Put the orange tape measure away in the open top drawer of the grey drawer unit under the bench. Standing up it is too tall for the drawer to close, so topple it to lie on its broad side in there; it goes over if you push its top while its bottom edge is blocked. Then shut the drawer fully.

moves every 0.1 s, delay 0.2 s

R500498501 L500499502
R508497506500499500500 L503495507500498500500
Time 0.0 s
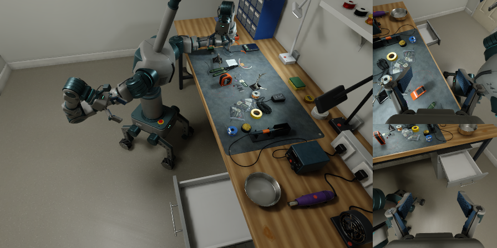C551 R428678405577564499498501400096e352710433 L538659503477563426404498527096e566689587

R520496512500498500500 L509489517499495500500
R533495519499497500500 L515482527498491499500
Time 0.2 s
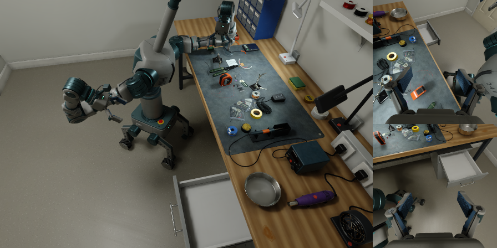C551 R429678405577564499498501400096e352710433 L538659504477563426404498527096e566689587

R543494524500496500500 L520477535498488499500
R547493527500495499500e514483471 L522475539498487500500
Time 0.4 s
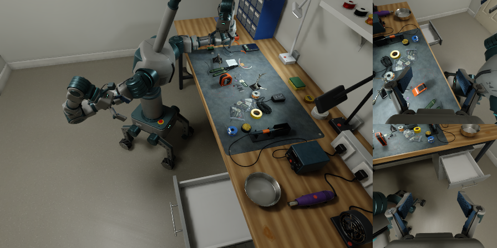C551 R434677408577564500500501400096e353709432 L541656508481562424403498522096e565688590

R548494527500494499500 L523474539498487500500
R547494528500494499500 L523475538498486499500
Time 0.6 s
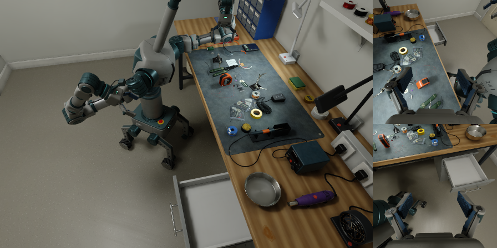C551 R444676413577564503503501400096e354705427 L546651516489561422401499513096e564686596

R547496528500495498500 L522475539498486499500
R547497529500495498500 L522475539498486499500
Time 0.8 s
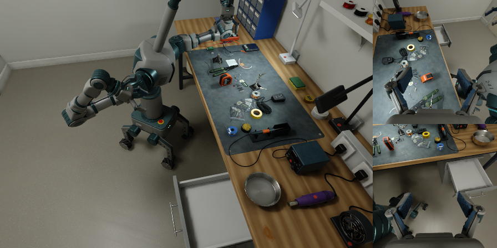C551 R455675419576564506507500400096e358701420 L551646524497560420400499503096e561684601

R546497530500494498500e548482455 L523474538498486499500e486485524
R545498532500494498500 L522476536499487499500
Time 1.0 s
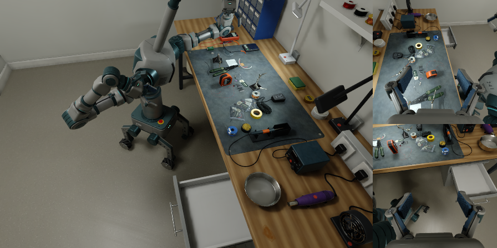C551 R466675425577564508511500401096e364695413 L556640532506558419400499493096e559682606

R544500533500494498500 L518479533499489499500
R544502533500494499500 L514483525499491499500e487489516
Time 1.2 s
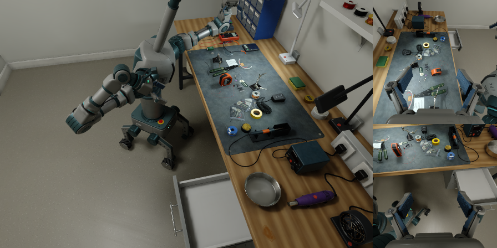C551 R476675432576563512515500401096e374691403 L561635540514557419402500482096e556678611

R543502534500493499500 L511487518499493500500e488491515
R541503536500494498500 L506492512499496500500e495496506
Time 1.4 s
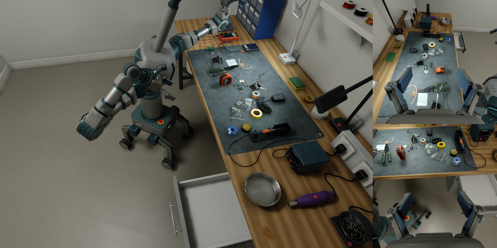C551 R486675439576563515520500402096e390689393 L565631547520557420403500475096e554676614

R540506537500495498500
R539507538 L499498501
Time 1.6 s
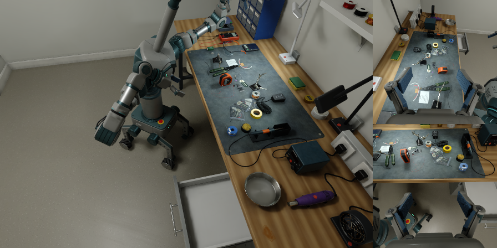C551 R495676446575563519525500403096e411689385 L567629550524556421404499471096e551673618

R537508538500498499500
R536510539500497499500e561493512
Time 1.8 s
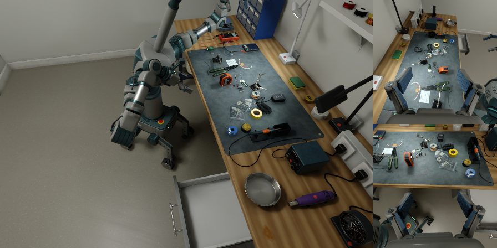C551 R504678454575563522528500404096e429687383 L568629550524556421404500471096e551673618

R534512540
R532514540500498498500
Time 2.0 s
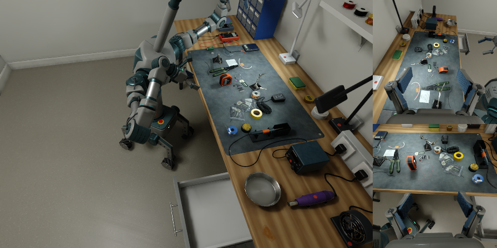C551 R512681463574563523529500404096e445685385 L568629551524556421404500470096e551673618

R531515541500497498500
R529517541
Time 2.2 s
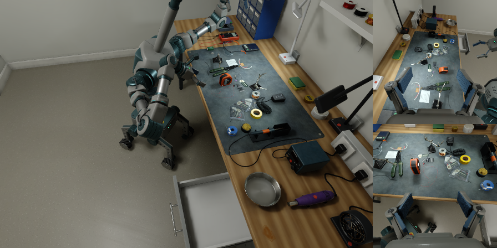C551 R520684472574563524531500405096e457683389 L568629551524556421404500470096e551673618

R528519542501498499500
R525519541501498499500
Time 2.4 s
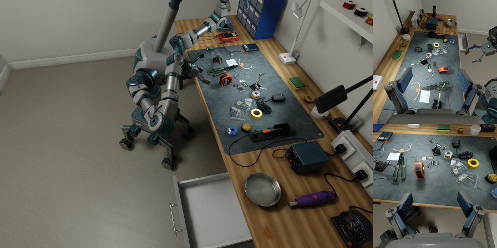C551 R527688481574562525533500406096e469683394 L568629551524556421404500470096e551673618

R522519538501498499500e534509528
R516516531500498499500e525507522
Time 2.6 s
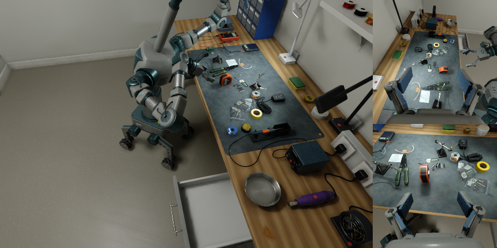C551 R533693491573562527534500406096e480684401 L568629551524556421404500470096e551673618

R511511522
R506506511
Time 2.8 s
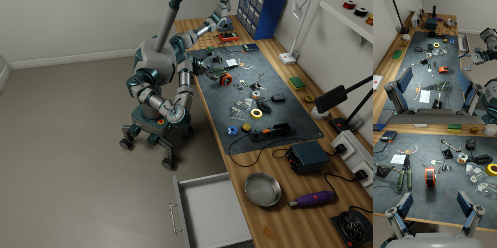C551 R538697499573562528536500407096e488685407 L568629551524556421404500470096e551673618

R501502503
hold
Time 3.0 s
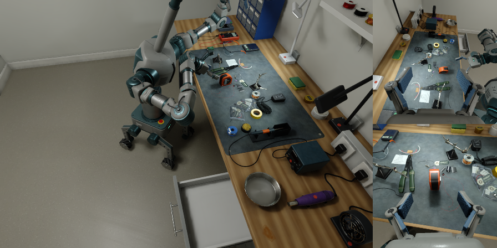C551 R540699503573562528536500407096e492686411 L568629551524556421404500470096e551673618

hold
hold
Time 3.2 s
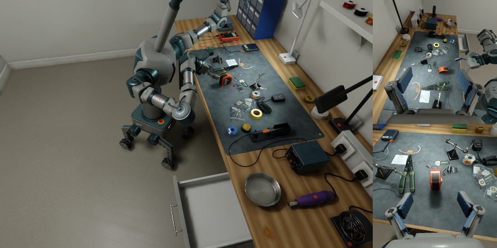C551 R540700504573562528536500407096e493686412 L568629551524556421404500471096e551673618

R499499500500499500500
hold
R499498499 L497497499
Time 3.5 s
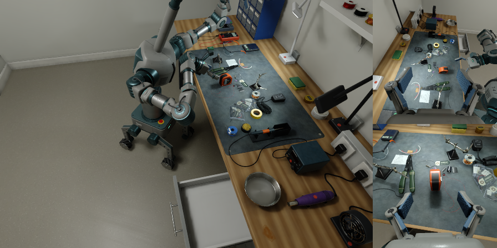C551 R540700504573562528536500407096e493686412 L568629551524556421404500471096e551673618

hold
hold
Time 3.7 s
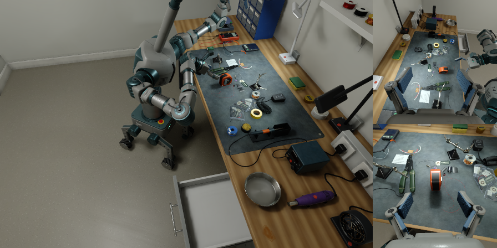C551 R540700504573562529537500407096e493687412 L568629551524556421404500471096e551673618

hold
R510508503501500500484
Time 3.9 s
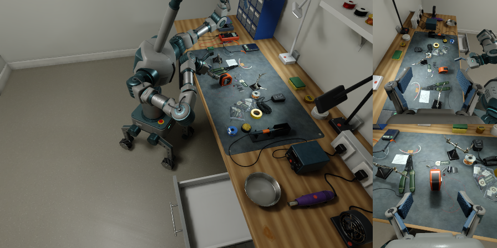C551 R540700503573562529537500407096e493687412 L567628551524556421404500470096e551673618

R522517507501500500466
R529523510
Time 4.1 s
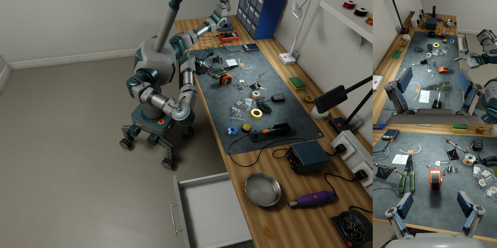C551 R540700503573562529537500407096e493687412 L567628551524556421404500470096e551673618

R531525511
R529524511
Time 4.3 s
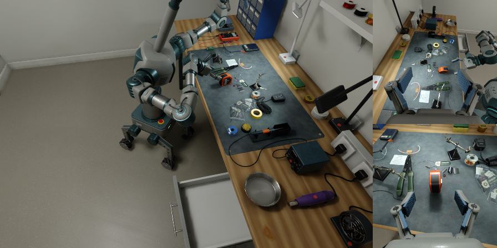C551 R545704505573562529537500407078e495690413 L567628551524556421404500470096e551673618

R526522510
R521517508e506512509
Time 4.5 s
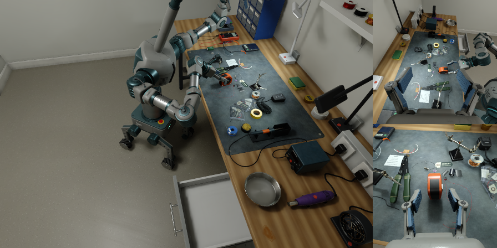C551 R552710507573562529537500407062e497694416 L567628551524556421404500470096e551673618

R515512506e504508507
R507505503
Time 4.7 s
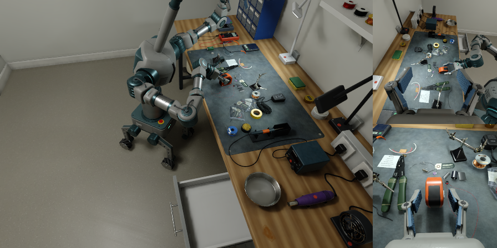C551 R558715510573562529537500407062e499698419 L567628551524556421404500470096e551673618

hold
L498498499
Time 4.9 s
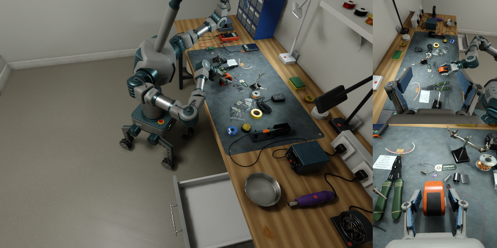C551 R562718511573562529537500407062e500699420 L567628551524556421404500470096e551672618

R499498500501500500460
R499498500500500500460
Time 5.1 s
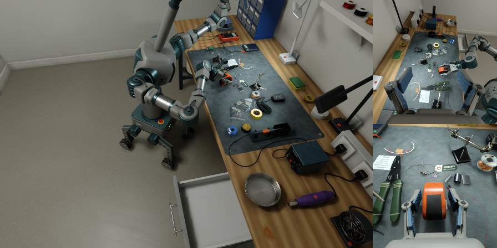C551 R563719511573562529537500407062e500700421 L567628551524556421404500471096e551672618

R499498500500500499460
R499498500500500499460
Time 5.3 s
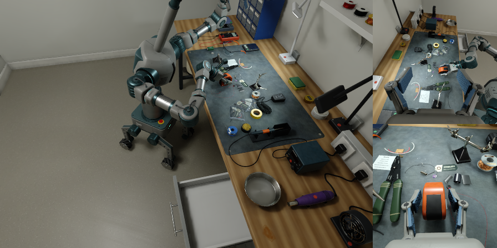C551 R563719511573562529537500407060e500700421 L567628551524556421404500471096e551672618

R499499500500500500490
R499499500500500500490
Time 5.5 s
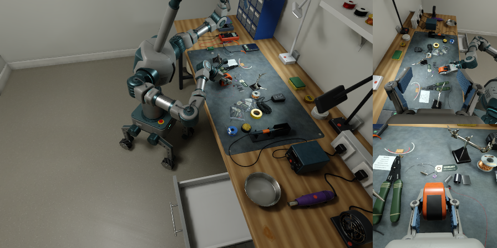C551 R563719511573562529537500407035e500700421 L567628551524556421404500470096e551672618

R498497499500500500490
R497487499
R494474497
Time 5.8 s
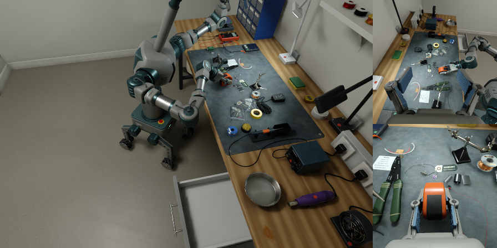C551 R563719511573561529537500407035e500700421 L567628551524556421404500471096e551672618

R488463493500499500500
R483458487500497500500
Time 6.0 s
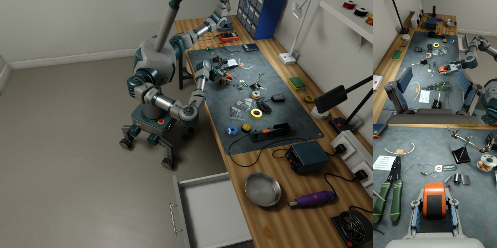C551 R562717511573562529537500407035e500699421 L567628551524556421404500471096e551672618

R477461479500494500500e482481478
R474468474500491500500e474487470
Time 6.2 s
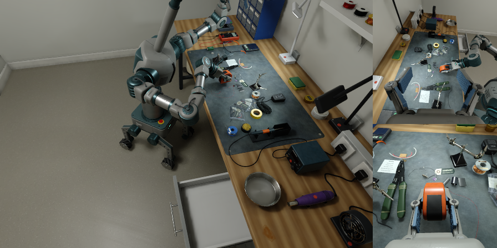C551 R561710510573562529537500407035e500695419 L567628551524556421404500471096e551672618

R474474473500491499500
R477478476500492500500
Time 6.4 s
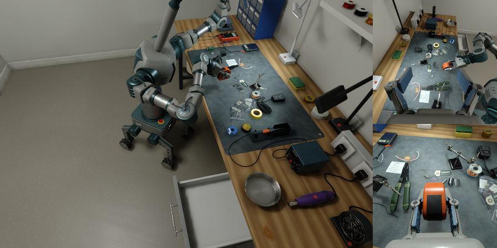C551 R556702506572562532541500409035e496690415 L567628551524556421404500471096e551672618

R483484483500494500500
R489488488500496500500
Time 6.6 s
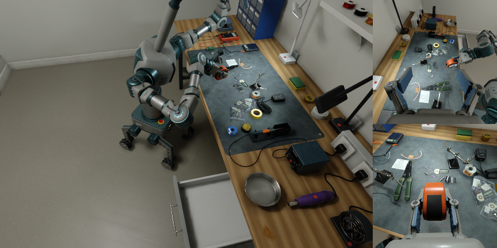C551 R551696500570561537547500412035e490688408 L567628550524556421404500471096e551672618

R493493494
hold
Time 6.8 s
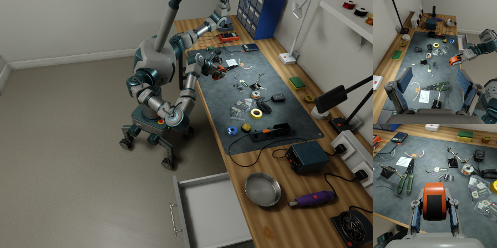C551 R547693496568561541551500414035e485688404 L567628550524556421404500471096e551672618

hold
hold
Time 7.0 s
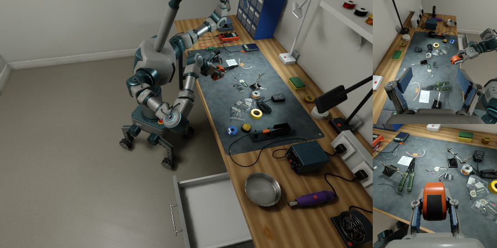C551 R546691494567561542553501415035e484688403 L567628550524556421404500471096e550672618

R499498499
hold
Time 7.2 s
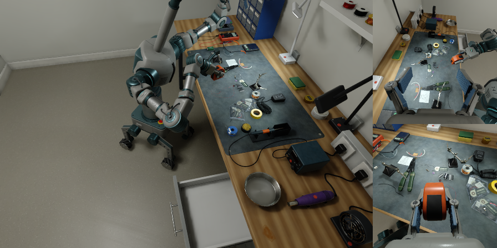C551 R546691495567561542553501415035e484688403 L567628551524556421404500471096e551673618

B501498498
B505491494
B511481487
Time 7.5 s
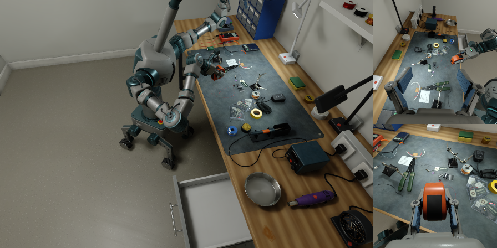C551 R546691494567561542553501415035e484688403 L567628551524556421404500471096e551673618

B517471480
B521462474
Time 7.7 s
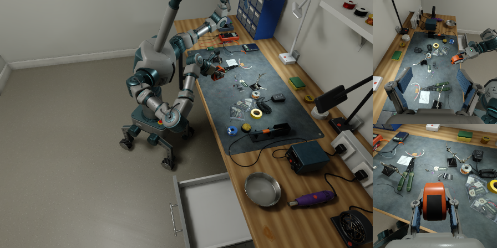C551 R546691493567562541552500414035e483688401 L568628549524555420404499471096e551672615

B525454469
B529449464
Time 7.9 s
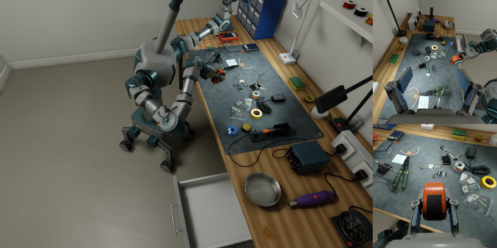C551 R545691483569562539549500413035e479688392 L569629539521555419403499474096e555672605

B531446461
B532444459
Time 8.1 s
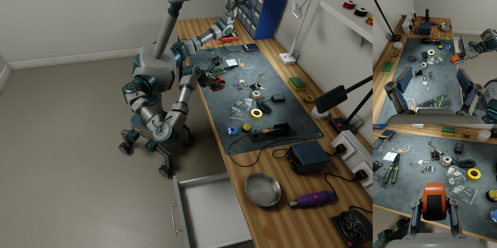C551 R543691466570561536545500411035e472689379 L569628520517556419402499479096e558672587

B532443459
B531444460
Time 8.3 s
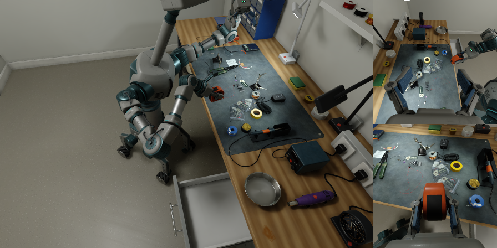C551 R539691445572561532540501408035e464688363 L568628497513556418401500484096e562672566

B529447462
B526452465
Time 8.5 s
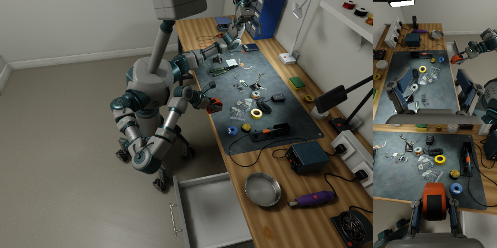C551 R535691424574561527534501406035e454688347 L567628475508556417400500491096e565672544

B523459470
R500497503499500500500 B519467476
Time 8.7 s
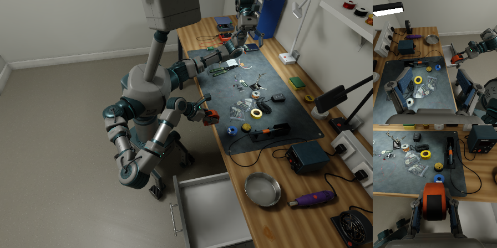C551 R529691405576561523529501404035e445688333 L564628453503556417400500496096e566672523

B514476482
R501498504 B508486489
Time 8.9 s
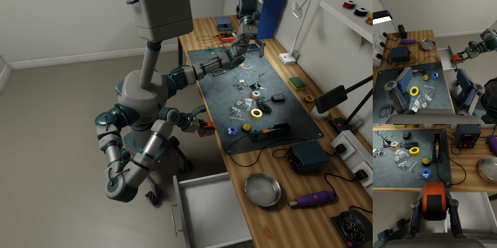C551 R523691390577561520524501403035e437688322 L560628436499556417400500501096e566673507

B503495496
hold
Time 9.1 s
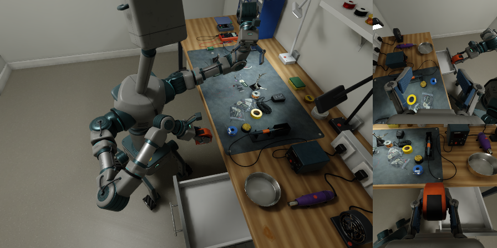C551 R519691380577561517521501402035e431688316 L558628426497556417400500504096e565673497

hold
hold
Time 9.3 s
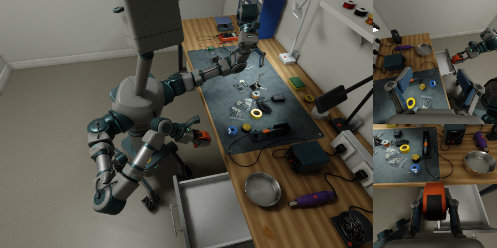C551 R518691378577561517521500402035e430687315 L557628424496556417400500505096e565673495

hold
hold
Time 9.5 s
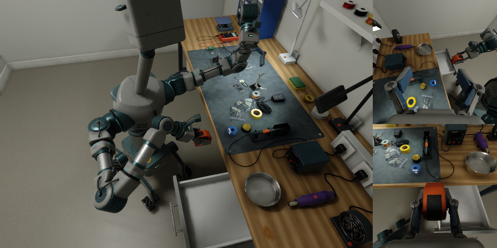C551 R519691380577562516521500402035e431687315 L559628426496556417400499505096e565673495

hold
hold
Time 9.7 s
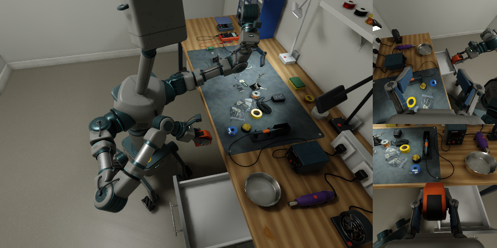C551 R519691380577562516521500402035e430688315 L559628425496556417400499505096e565673494

hold
R499511494500499500500
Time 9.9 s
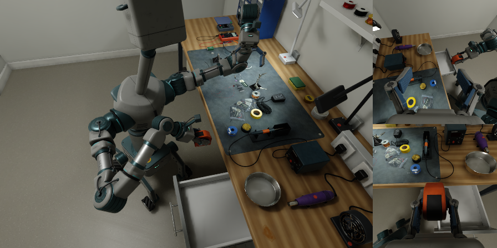C551 R519691379577561516521500402035e430688314 L558628425496556417400500505096e565673494

R501526488500498500500
R502538483500497500500
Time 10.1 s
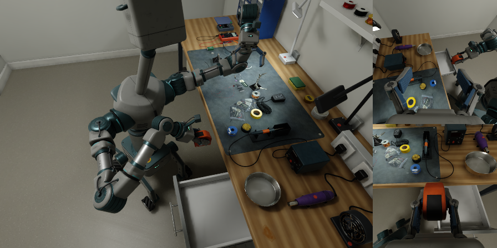C551 R519691379577561516521500402035e430688314 L558628425496556417400500505096e565672494

R503543480500497500500
R504547479500497500500e478535496
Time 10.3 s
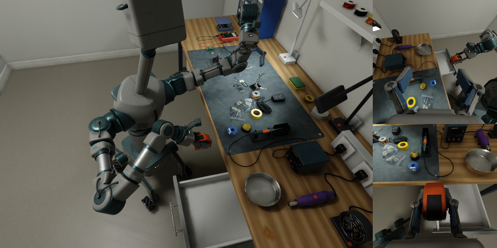C551 R519697377577562517522500402035e427693313 L558628425496556417400500505096e565673494

R505547480500496499500e479532498
R505548482500496500500e482530500
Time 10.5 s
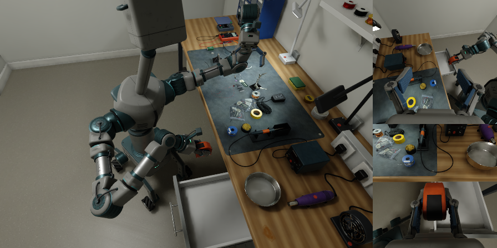C551 R520707373576562519524500403035e423700312 L558628425496556417400500505096e565673494

R507548482500496500500e486528502
R509548483500496500500e489526504
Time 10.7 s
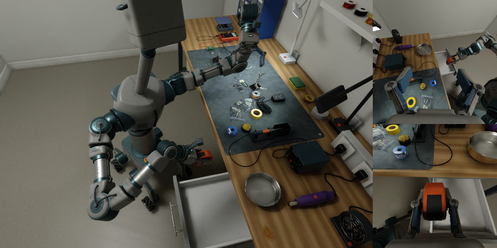C551 R522718368576561521527500404035e418707312 L558628425496556417400500505096e565672494

R510548485500496500500e493524505
R510548486500496500500e497523506
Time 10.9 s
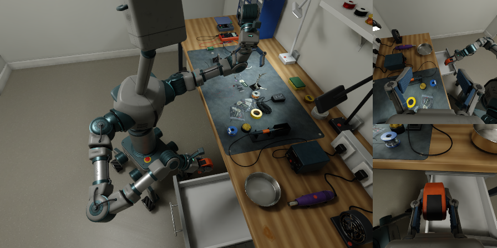C551 R523730364575562524530500405035e415713312 L558628425496556417400500505096e565673494

R511549487500496500500e501522506
R511548489500497500500e504520507
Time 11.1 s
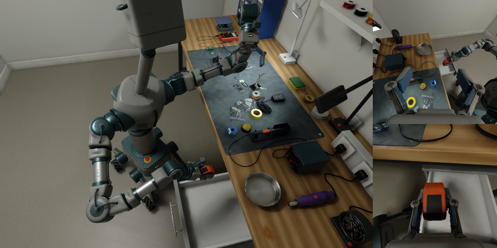C551 R526741361574562526533500406035e413718313 L558628425496556417400500505096e565672494

R510545492500497499500e505518508
R507542495500497499500e506517509
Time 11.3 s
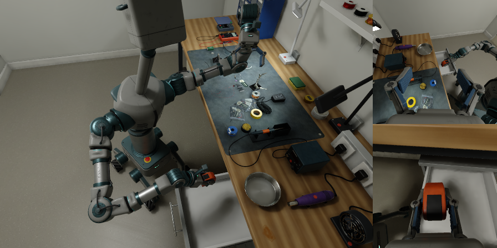C551 R528753358573562529536500407035e413723314 L558628425496556417400500505096e565673494

R506541497e507517509
R506540499500499500500
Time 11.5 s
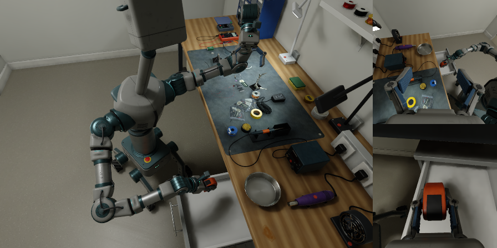C551 R530763356573562530539500408035e414727316 L558628425496556417400500505096e565672494

R505537500500499500500
R503528501500499500500
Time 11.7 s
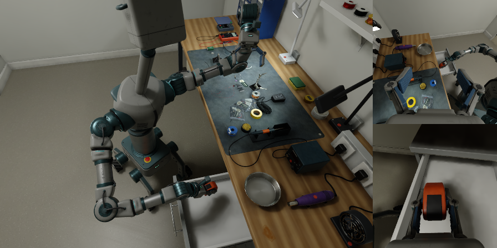C551 R532773355572561532540500408035e415731318 L558628425496556417400500505096e565672494

R502519501500499500500
R501508501
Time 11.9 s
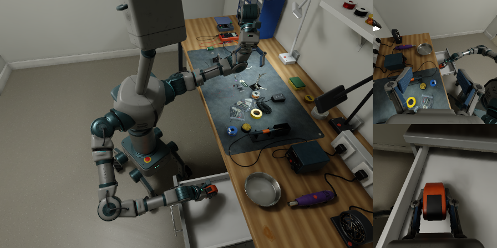C551 R533782355572562532541500409035e416735320 L558628425496556417400500505096e565673494

hold
hold
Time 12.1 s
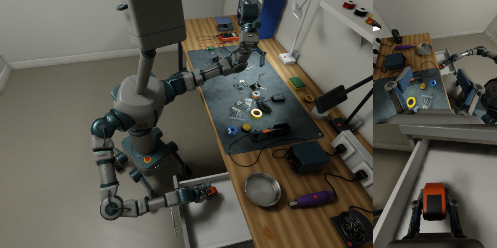C551 R533787355571562533542500409035e417737321 L558628425496556417400500505096e565672494

R499497500
hold
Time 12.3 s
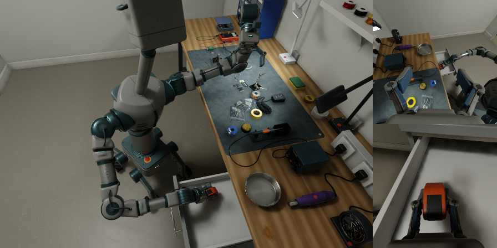C551 R534788355571562533542500409035e418737322 L558628425496556417400500505096e565672494

R499500500
R499502500
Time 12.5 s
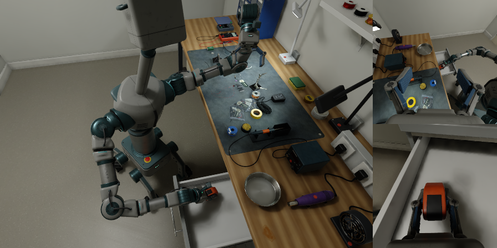C551 R534788355571562533542500409035e418737322 L558628425496556417400500505096e565672494

R499503501
R499503501
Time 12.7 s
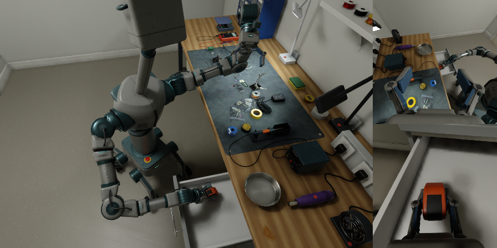C551 R534789355571562533542500409035e418737322 L558628425496556417400500505096e565672494

R498503500
R498503500
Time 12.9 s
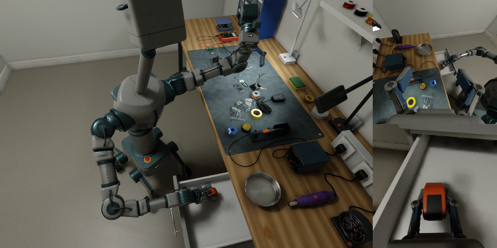C551 R534790355571562533542500409035e418738322 L558628425496556417400500505096e565672494

R499503500
R499503501
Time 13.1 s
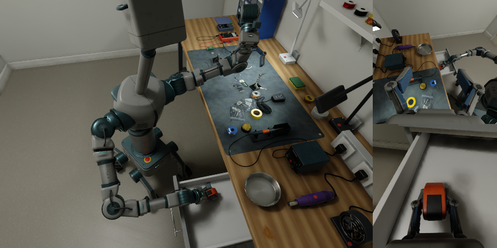C551 R533791355571562533542500409035e418738322 L558628425496556417400500505096e565672494

R499497500500500500500
hold
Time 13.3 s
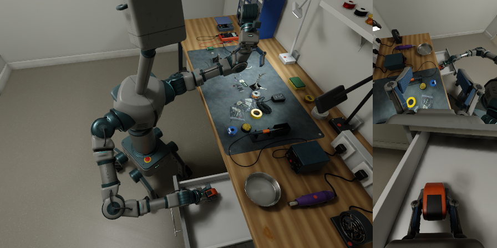C551 R534792355572561533542500409035e418739323 L558628425496556417400500505096e565672494

hold
hold
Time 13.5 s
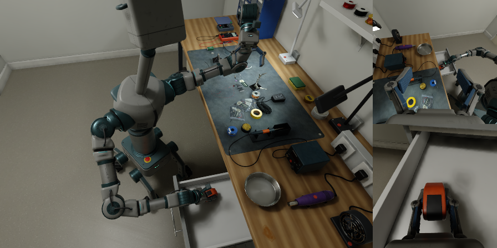C551 R533792355572562533542500409035e418739323 L558628425496556417400500505096e565673494

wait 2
R499498501500500500514
R498498501500500500510
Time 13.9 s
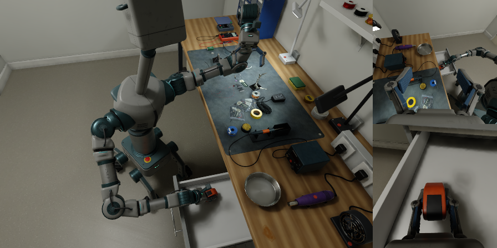C551 R534792355571562533542500409035e418739323 L558628425496556417400500505096e565672494

hold
hold
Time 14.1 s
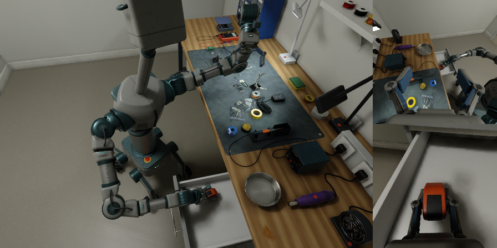C551 R534792355571562533542500409039e418739323 L558628425496556417400500505096e565672494

hold
R499498500505500502500
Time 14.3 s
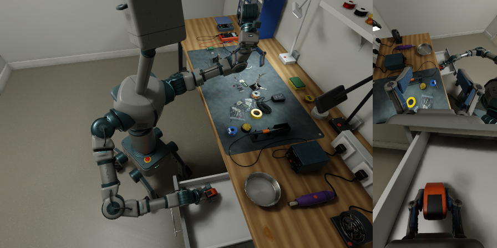C551 R533792355571562533542500409046e418739323 L558628425496556417400500505096e565672494

R499497500510500505500
R499496500513500507500
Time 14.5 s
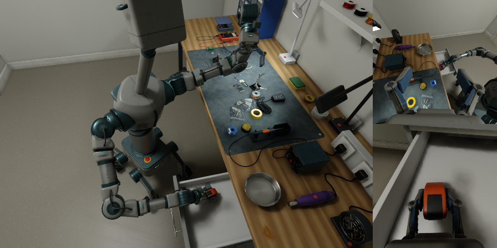C551 R533792355571562534542501409046e418739323 L558628425496556417400500505096e565673494

R499497500513499507500
R500497499513499507500
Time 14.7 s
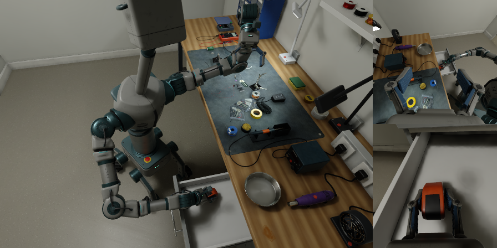C551 R533792355568562539541511410046e419739323 L558628425496556417400500505096e565673494

R501496497513500507500
R501495497513500507500
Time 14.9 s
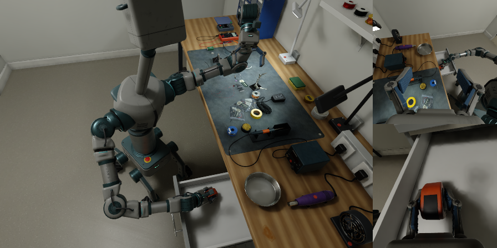C551 R533791355565561545541522412046e420739323 L558628425496556417400500505096e565673494

R501495496514499507500
R502495495514499507500
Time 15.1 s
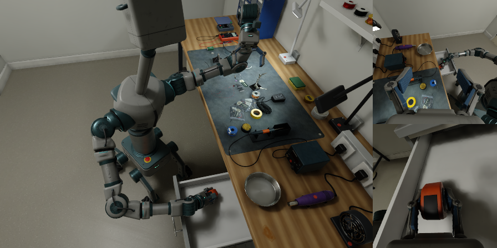C551 R534791354562560551539533414046e421740324 L558628425496556417400500505096e565672494

R502496495513500506500
R502497495513500506500
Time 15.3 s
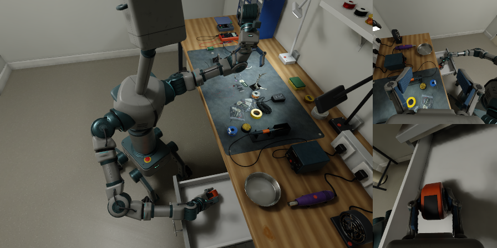C551 R534790353558557558538544419046e424741325 L558628425496556417400500505096e565672494

R501497495513499507500
R502497495513499507500
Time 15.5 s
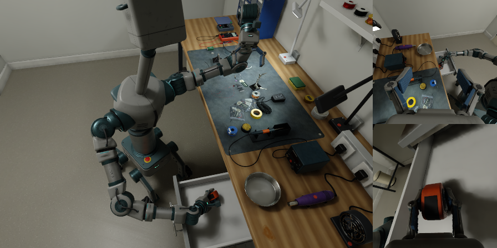C551 R535790352556553564536554424046e426741327 L558628425496556417400500505096e565672494

R502496495513500507522
R504494493
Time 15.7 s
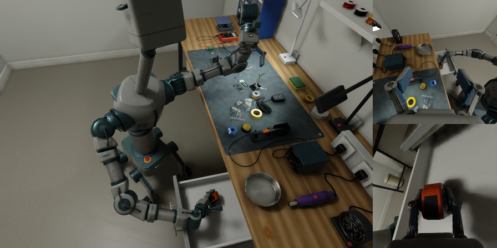C551 R535790351552550569533563430046e430742329 L558628425496556417400500505096e565672494

R507493489500500500536
R509492487494500497500
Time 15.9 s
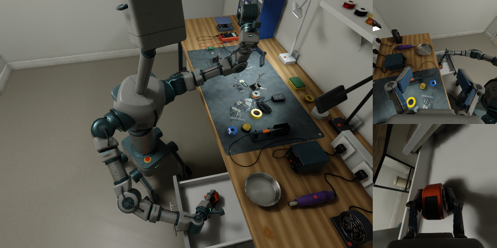C551 R536789349550545574529571436057e434742330 L558628425496556417400500505096e565672494

R510493487491500496514
R510493487488500494500
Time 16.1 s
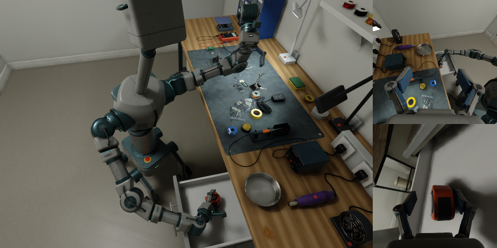C551 R538788347551546573530570435086e437740331 L558628425496556417400500505096e565672494

R509495488486500493500
R505496491490500495500
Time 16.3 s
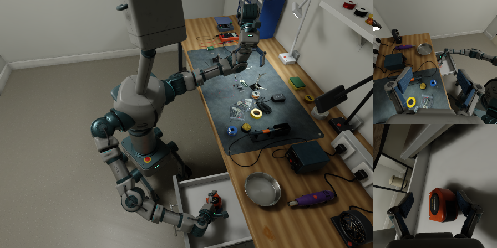C551 R541787344552550570533564430096e438739331 L558628425496556417400500505096e565672494

hold
R499499499499501500500
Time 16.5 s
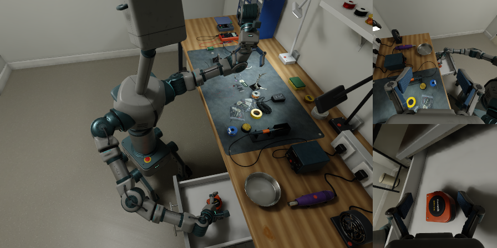C551 R543786341554554565536555424096e439737330 L558628425496556417400500505096e565672494

hold
R498498501
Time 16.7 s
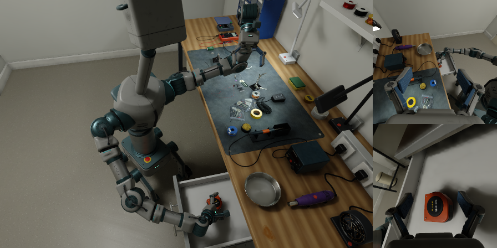C551 R543786341555554564536553423096e439737330 L558628425496556417400500505096e565672494

hold
hold
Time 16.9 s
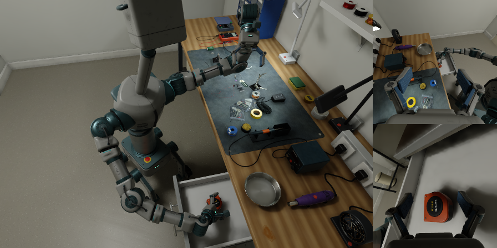C551 R543786340555555563536553423096e439737330 L558628425496556417400500505096e565672494

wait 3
R497497501
hold
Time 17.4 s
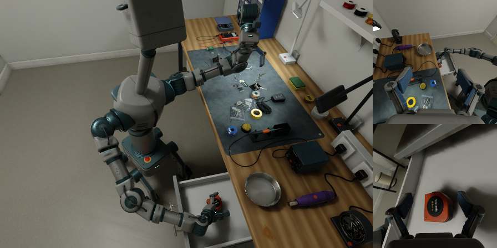C551 R543786341555555563536553423096e438737329 L558628425496556417400500505096e565672494

R498497500
hold
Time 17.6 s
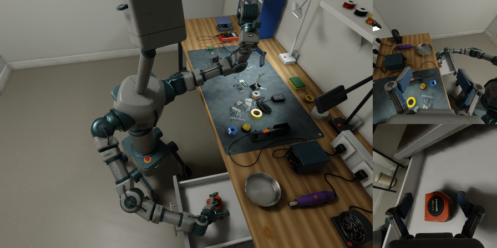C551 R542786341555555563536553423096e438737329 L558628425496556417400500505096e565672494

hold
R495485499496502498493
R489471498491505496483
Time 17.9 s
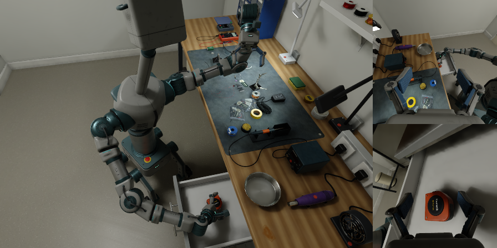C551 R542786341555555563536553423096e438737329 L558628425496556417400500505096e565672494

R480462497488507495500
R472461497486507494477
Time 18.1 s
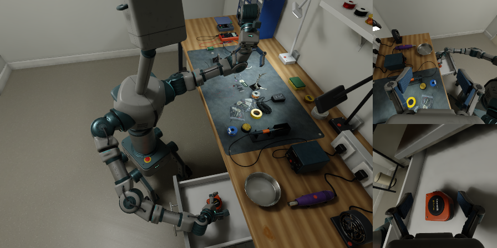C551 R542784340556556561535551421095e435736327 L558628425496556417400500505096e565672494

R462469496487507494500
R453481496489506494473e446480483
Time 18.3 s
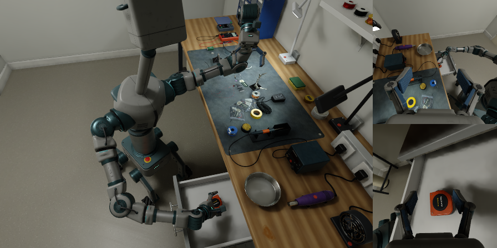C551 R538776340561559553533542415079e426732321 L558628425496556417400500505096e565672494

R448491497491505495500e444484489
R446496497492504496477
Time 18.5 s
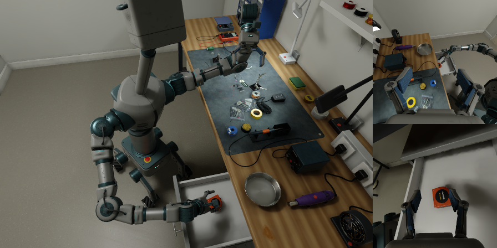C551 R531769339567561543529531410060e414727316 L558628425496556417400500505096e565672494

R446501498492504497500
R446501497492504497478
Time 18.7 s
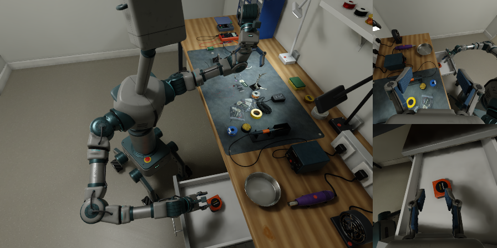C551 R520767338571561535527523406044e402723313 L558628425496556417400500505096e565673494

R446500497492504497500
R447502497493504497479
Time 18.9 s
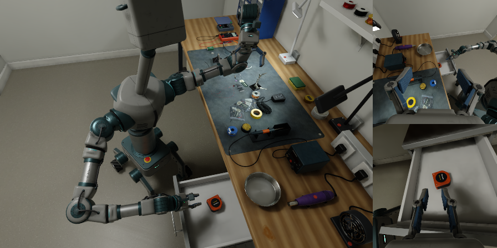C551 R508767337574561529524517404029e389720313 L558628425496556417400500505096e565673494

R451508497493504497500
R458516497493504497500
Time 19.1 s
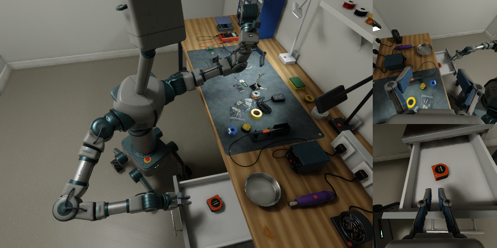C551 R496766337576561523521510403014e377718315 L558628425496556417400500505096e565673494

R472527498495502498500
R486535499
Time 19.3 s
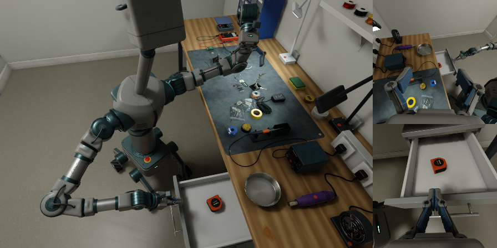C551 R486768336578560517518504402000e366715319 L558628425496556417400500505096e565673494

R497535500
R504528501
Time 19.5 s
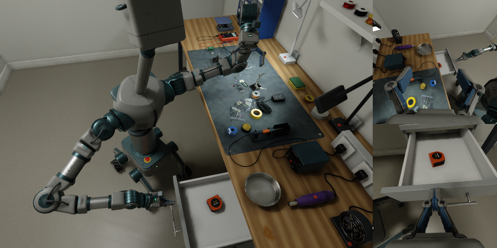C551 R479773336580559513517500401000e360715322 L558628425496556417400500505096e565673494

R509518502500501500500
R513510503
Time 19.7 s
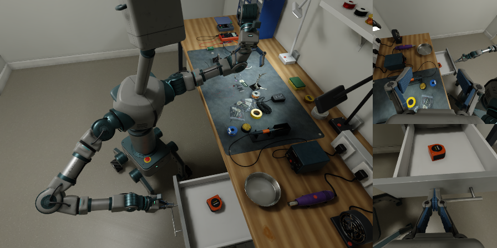C551 R478781336580559514517500401000e361718322 L558628425496556417400500505096e565673494

R517503504500501499500
R519499504e518512497
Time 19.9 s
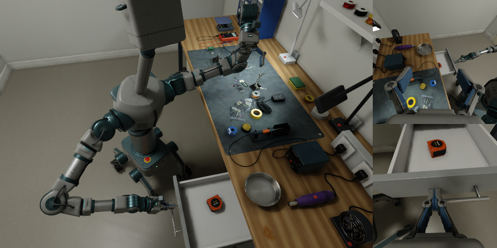C551 R480786336580559513517500401000e363722322 L558628425496556417400500505096e565673494

R526498505500501498500e522515497
R533497507500501496500
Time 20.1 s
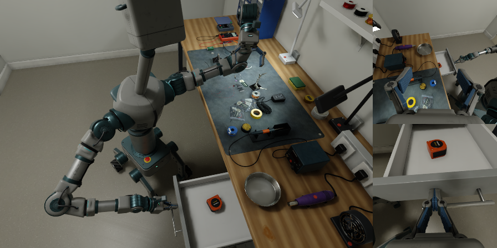C551 R483788337580559513516500401000e366725322 L558628425496556417400500505096e565673494

R539497509501501495500
R543496510501501495500
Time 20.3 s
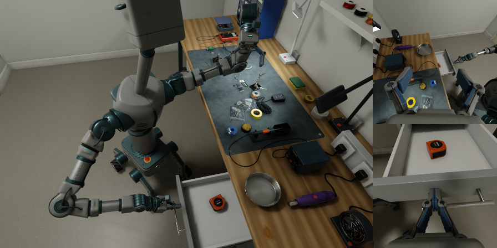C551 R488788338581558513516500401000e370728322 L558628425496556417400500505096e565673494

R545496510500502495500
R545496510500502495500
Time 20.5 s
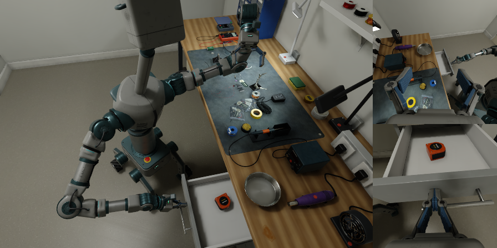C551 R497788340583555513515500401000e376734322 L558628425496556417400500505096e565673494

R545497510501502496500e540522508
R545497510501501496500e541519508
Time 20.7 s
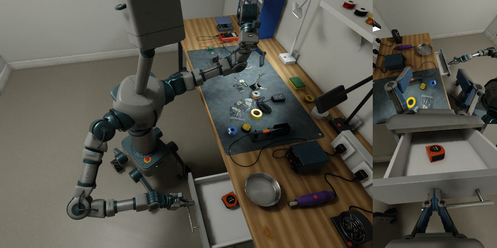C551 R507787342585552512514500401000e384740324 L558628425496556417400500505096e565673494

R544497510500501495500e541518511
R544497510500502495500e540517514
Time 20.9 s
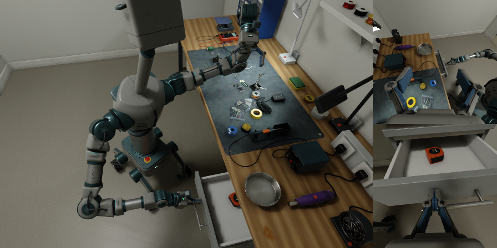C551 R516787344586549511513500401000e392745325 L558628425496556417400500505096e565673494

R544497510500502495500e541514516
R544497510501502495500e541511517
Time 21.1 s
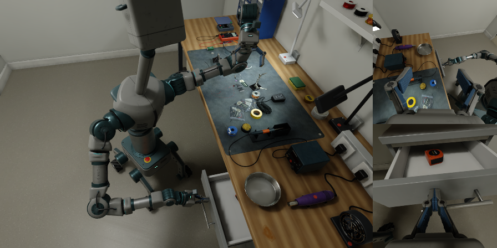C551 R526787346588546511512500401000e401750328 L558628425496556417400500505096e565673494

R543497510501502496500
R543497509500502496500
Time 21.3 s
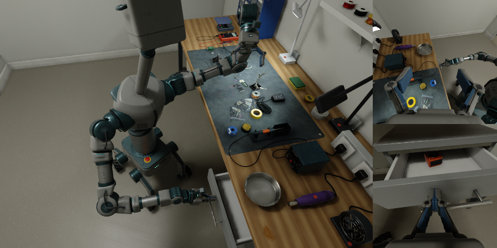C551 R536787348590543509511499401000e409753331 L558628425496556417400500505096e565673494

R542497509500501496500
R538497509501501496500e537504522
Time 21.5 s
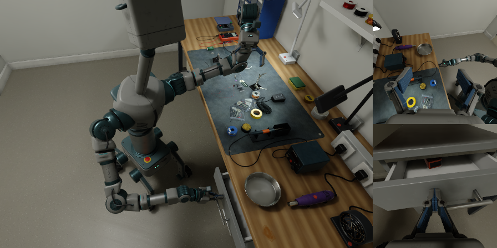C551 R546787350591540508509500400000e418755335 L558628425496556417400500505096e565673495

R529497507501501497500
R519498505500501498500
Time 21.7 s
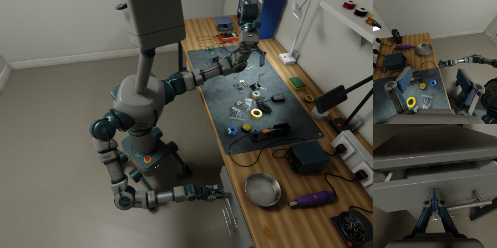C551 R556787352592537508509500400000e427756339 L558628425496556417400500505096e565673494

R509498502
R502498501
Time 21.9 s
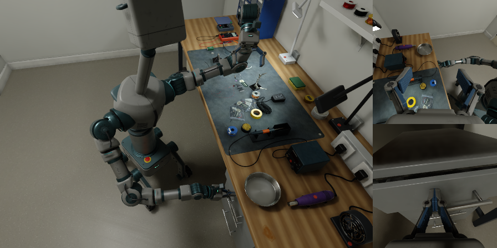C551 R563787354593535508508500400000e433757344 L558628425496556417400500505096e565672494

hold
hold
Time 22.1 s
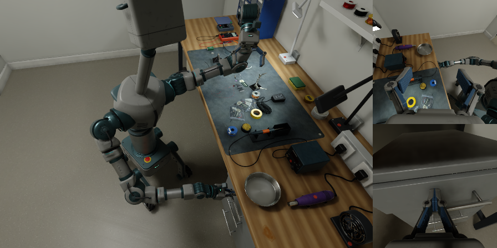C551 R566787355594534507508500400000e435756345 L558628425496556417400500505096e565672494

R499498500
R502498501
R504498502
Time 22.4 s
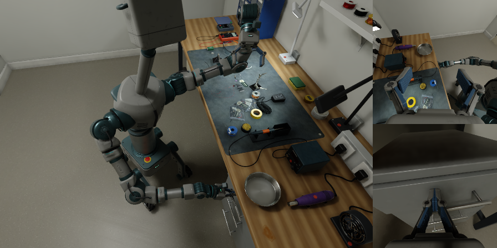C551 R566787355594534507507500400000e436757345 L558628425496556417400500505096e565672494

R505498502
R505498502
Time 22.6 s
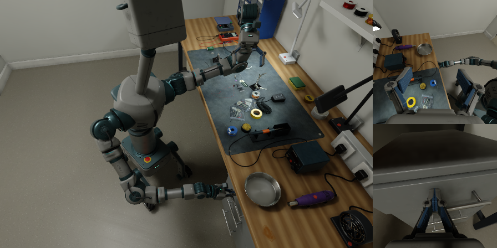C551 R566786354594534507507500400000e436756345 L558628425496556417400500505096e565672494

R504499501
R504498502
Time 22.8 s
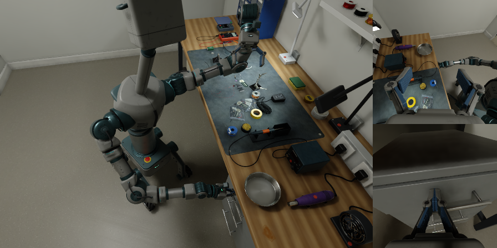C551 R568786355594534507507500400000e437756346 L558628425496556417400500505096e565672494

R506498502
R499499500
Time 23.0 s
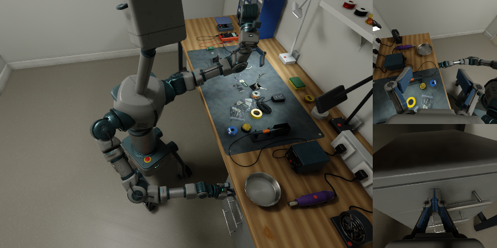C551 R568786355594534507507500400000e438756346 L558628425496556417400500505096e565672494

hold
hold
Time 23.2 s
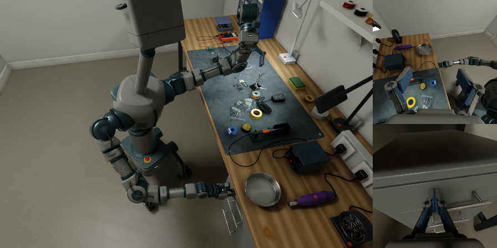C551 R569786355594534507507500400000e439755346 L558628425496556417400500505096e565672494

hold
hold
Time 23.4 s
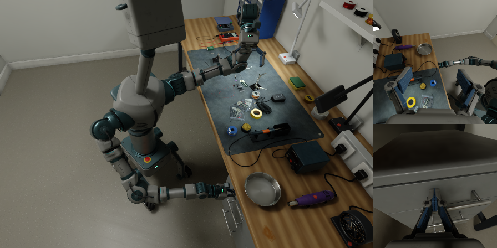C551 R568787355594534507507500400000e438756346 L558628425496556417400500505096e565673494

hold
R498496501
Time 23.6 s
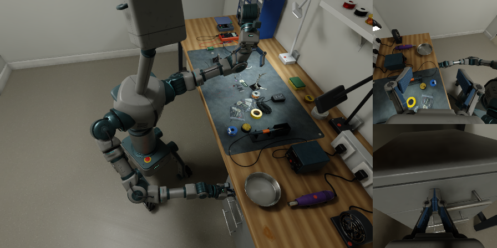C551 R568787355594535507507500400000e438756346 L558628425496556417400500505096e565672494

R486495499
R472496495500500499540
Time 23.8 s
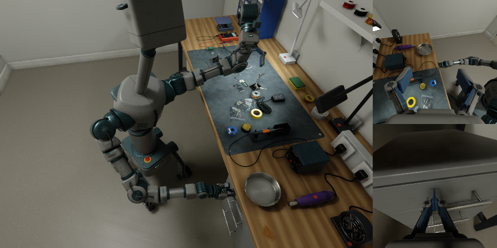C551 R568787355594535507507500400000e438756346 L558628425496556417400500505096e565672494

R459495491500500499540
R454492490500500500540
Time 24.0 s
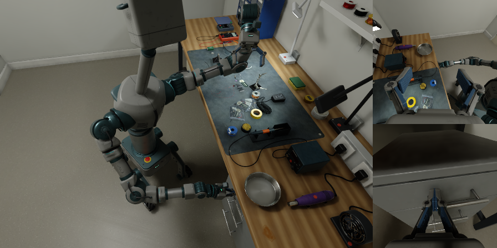C551 R565786355594535507507500400000e436756346 L558628425496556417400500505096e565672494

R455491491500500500540
R460491493500500499540
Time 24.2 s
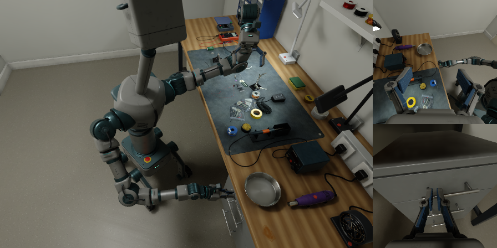C551 R556785352594534507507500400018e428759344 L558628425496556417400500505096e565672494

R470492494500500499540e473502495
R480494495500500500533e483500496
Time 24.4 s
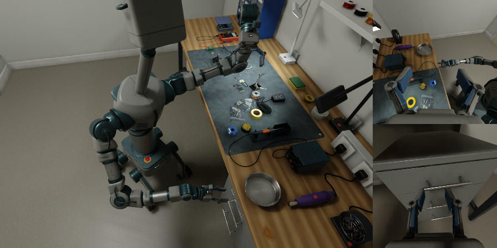C551 R546783351594534506507500400054e418760341 L558628425496556417400500505096e565672494

R489497498e492498497
Re498498498
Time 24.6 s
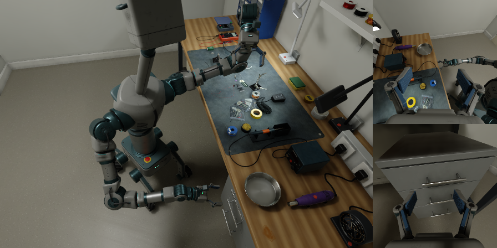C551 R541782349594534506507499400091e411761340 L558628425496556417400500505096e565672494

hold
R499498500
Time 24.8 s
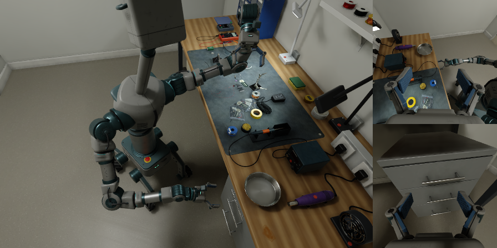C551 R539782349594534506507500400096e409761340 L558628425496556417400500505096e565672494

hold
hold
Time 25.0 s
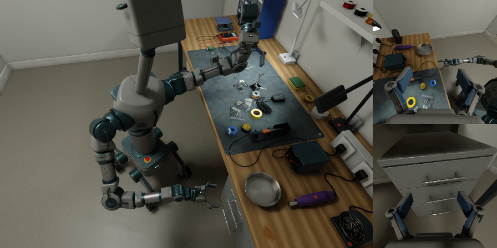C551 R539782349594534506507500400096e408761339 L558628425496556417400500505096e565673494

hold
hold
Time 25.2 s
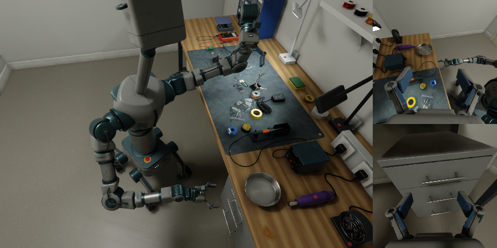C551 R539782349594534506507500400096e408761339 L558628425496556417400500505096e565673494

hold
hold
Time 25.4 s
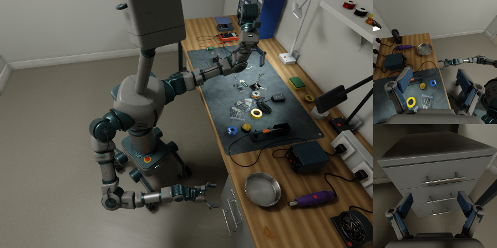C551 R539782349594534506507500400096e408761339 L558628425496556417400500505096e565672494

hold
hold
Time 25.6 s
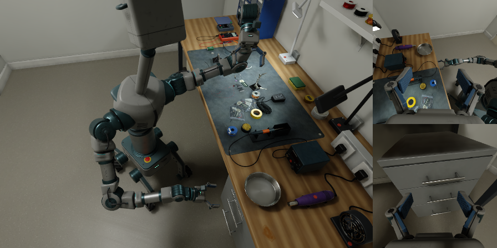C551 R539782349594534506507500400096e408761339 L558628425496556417400500505096e565672494

done
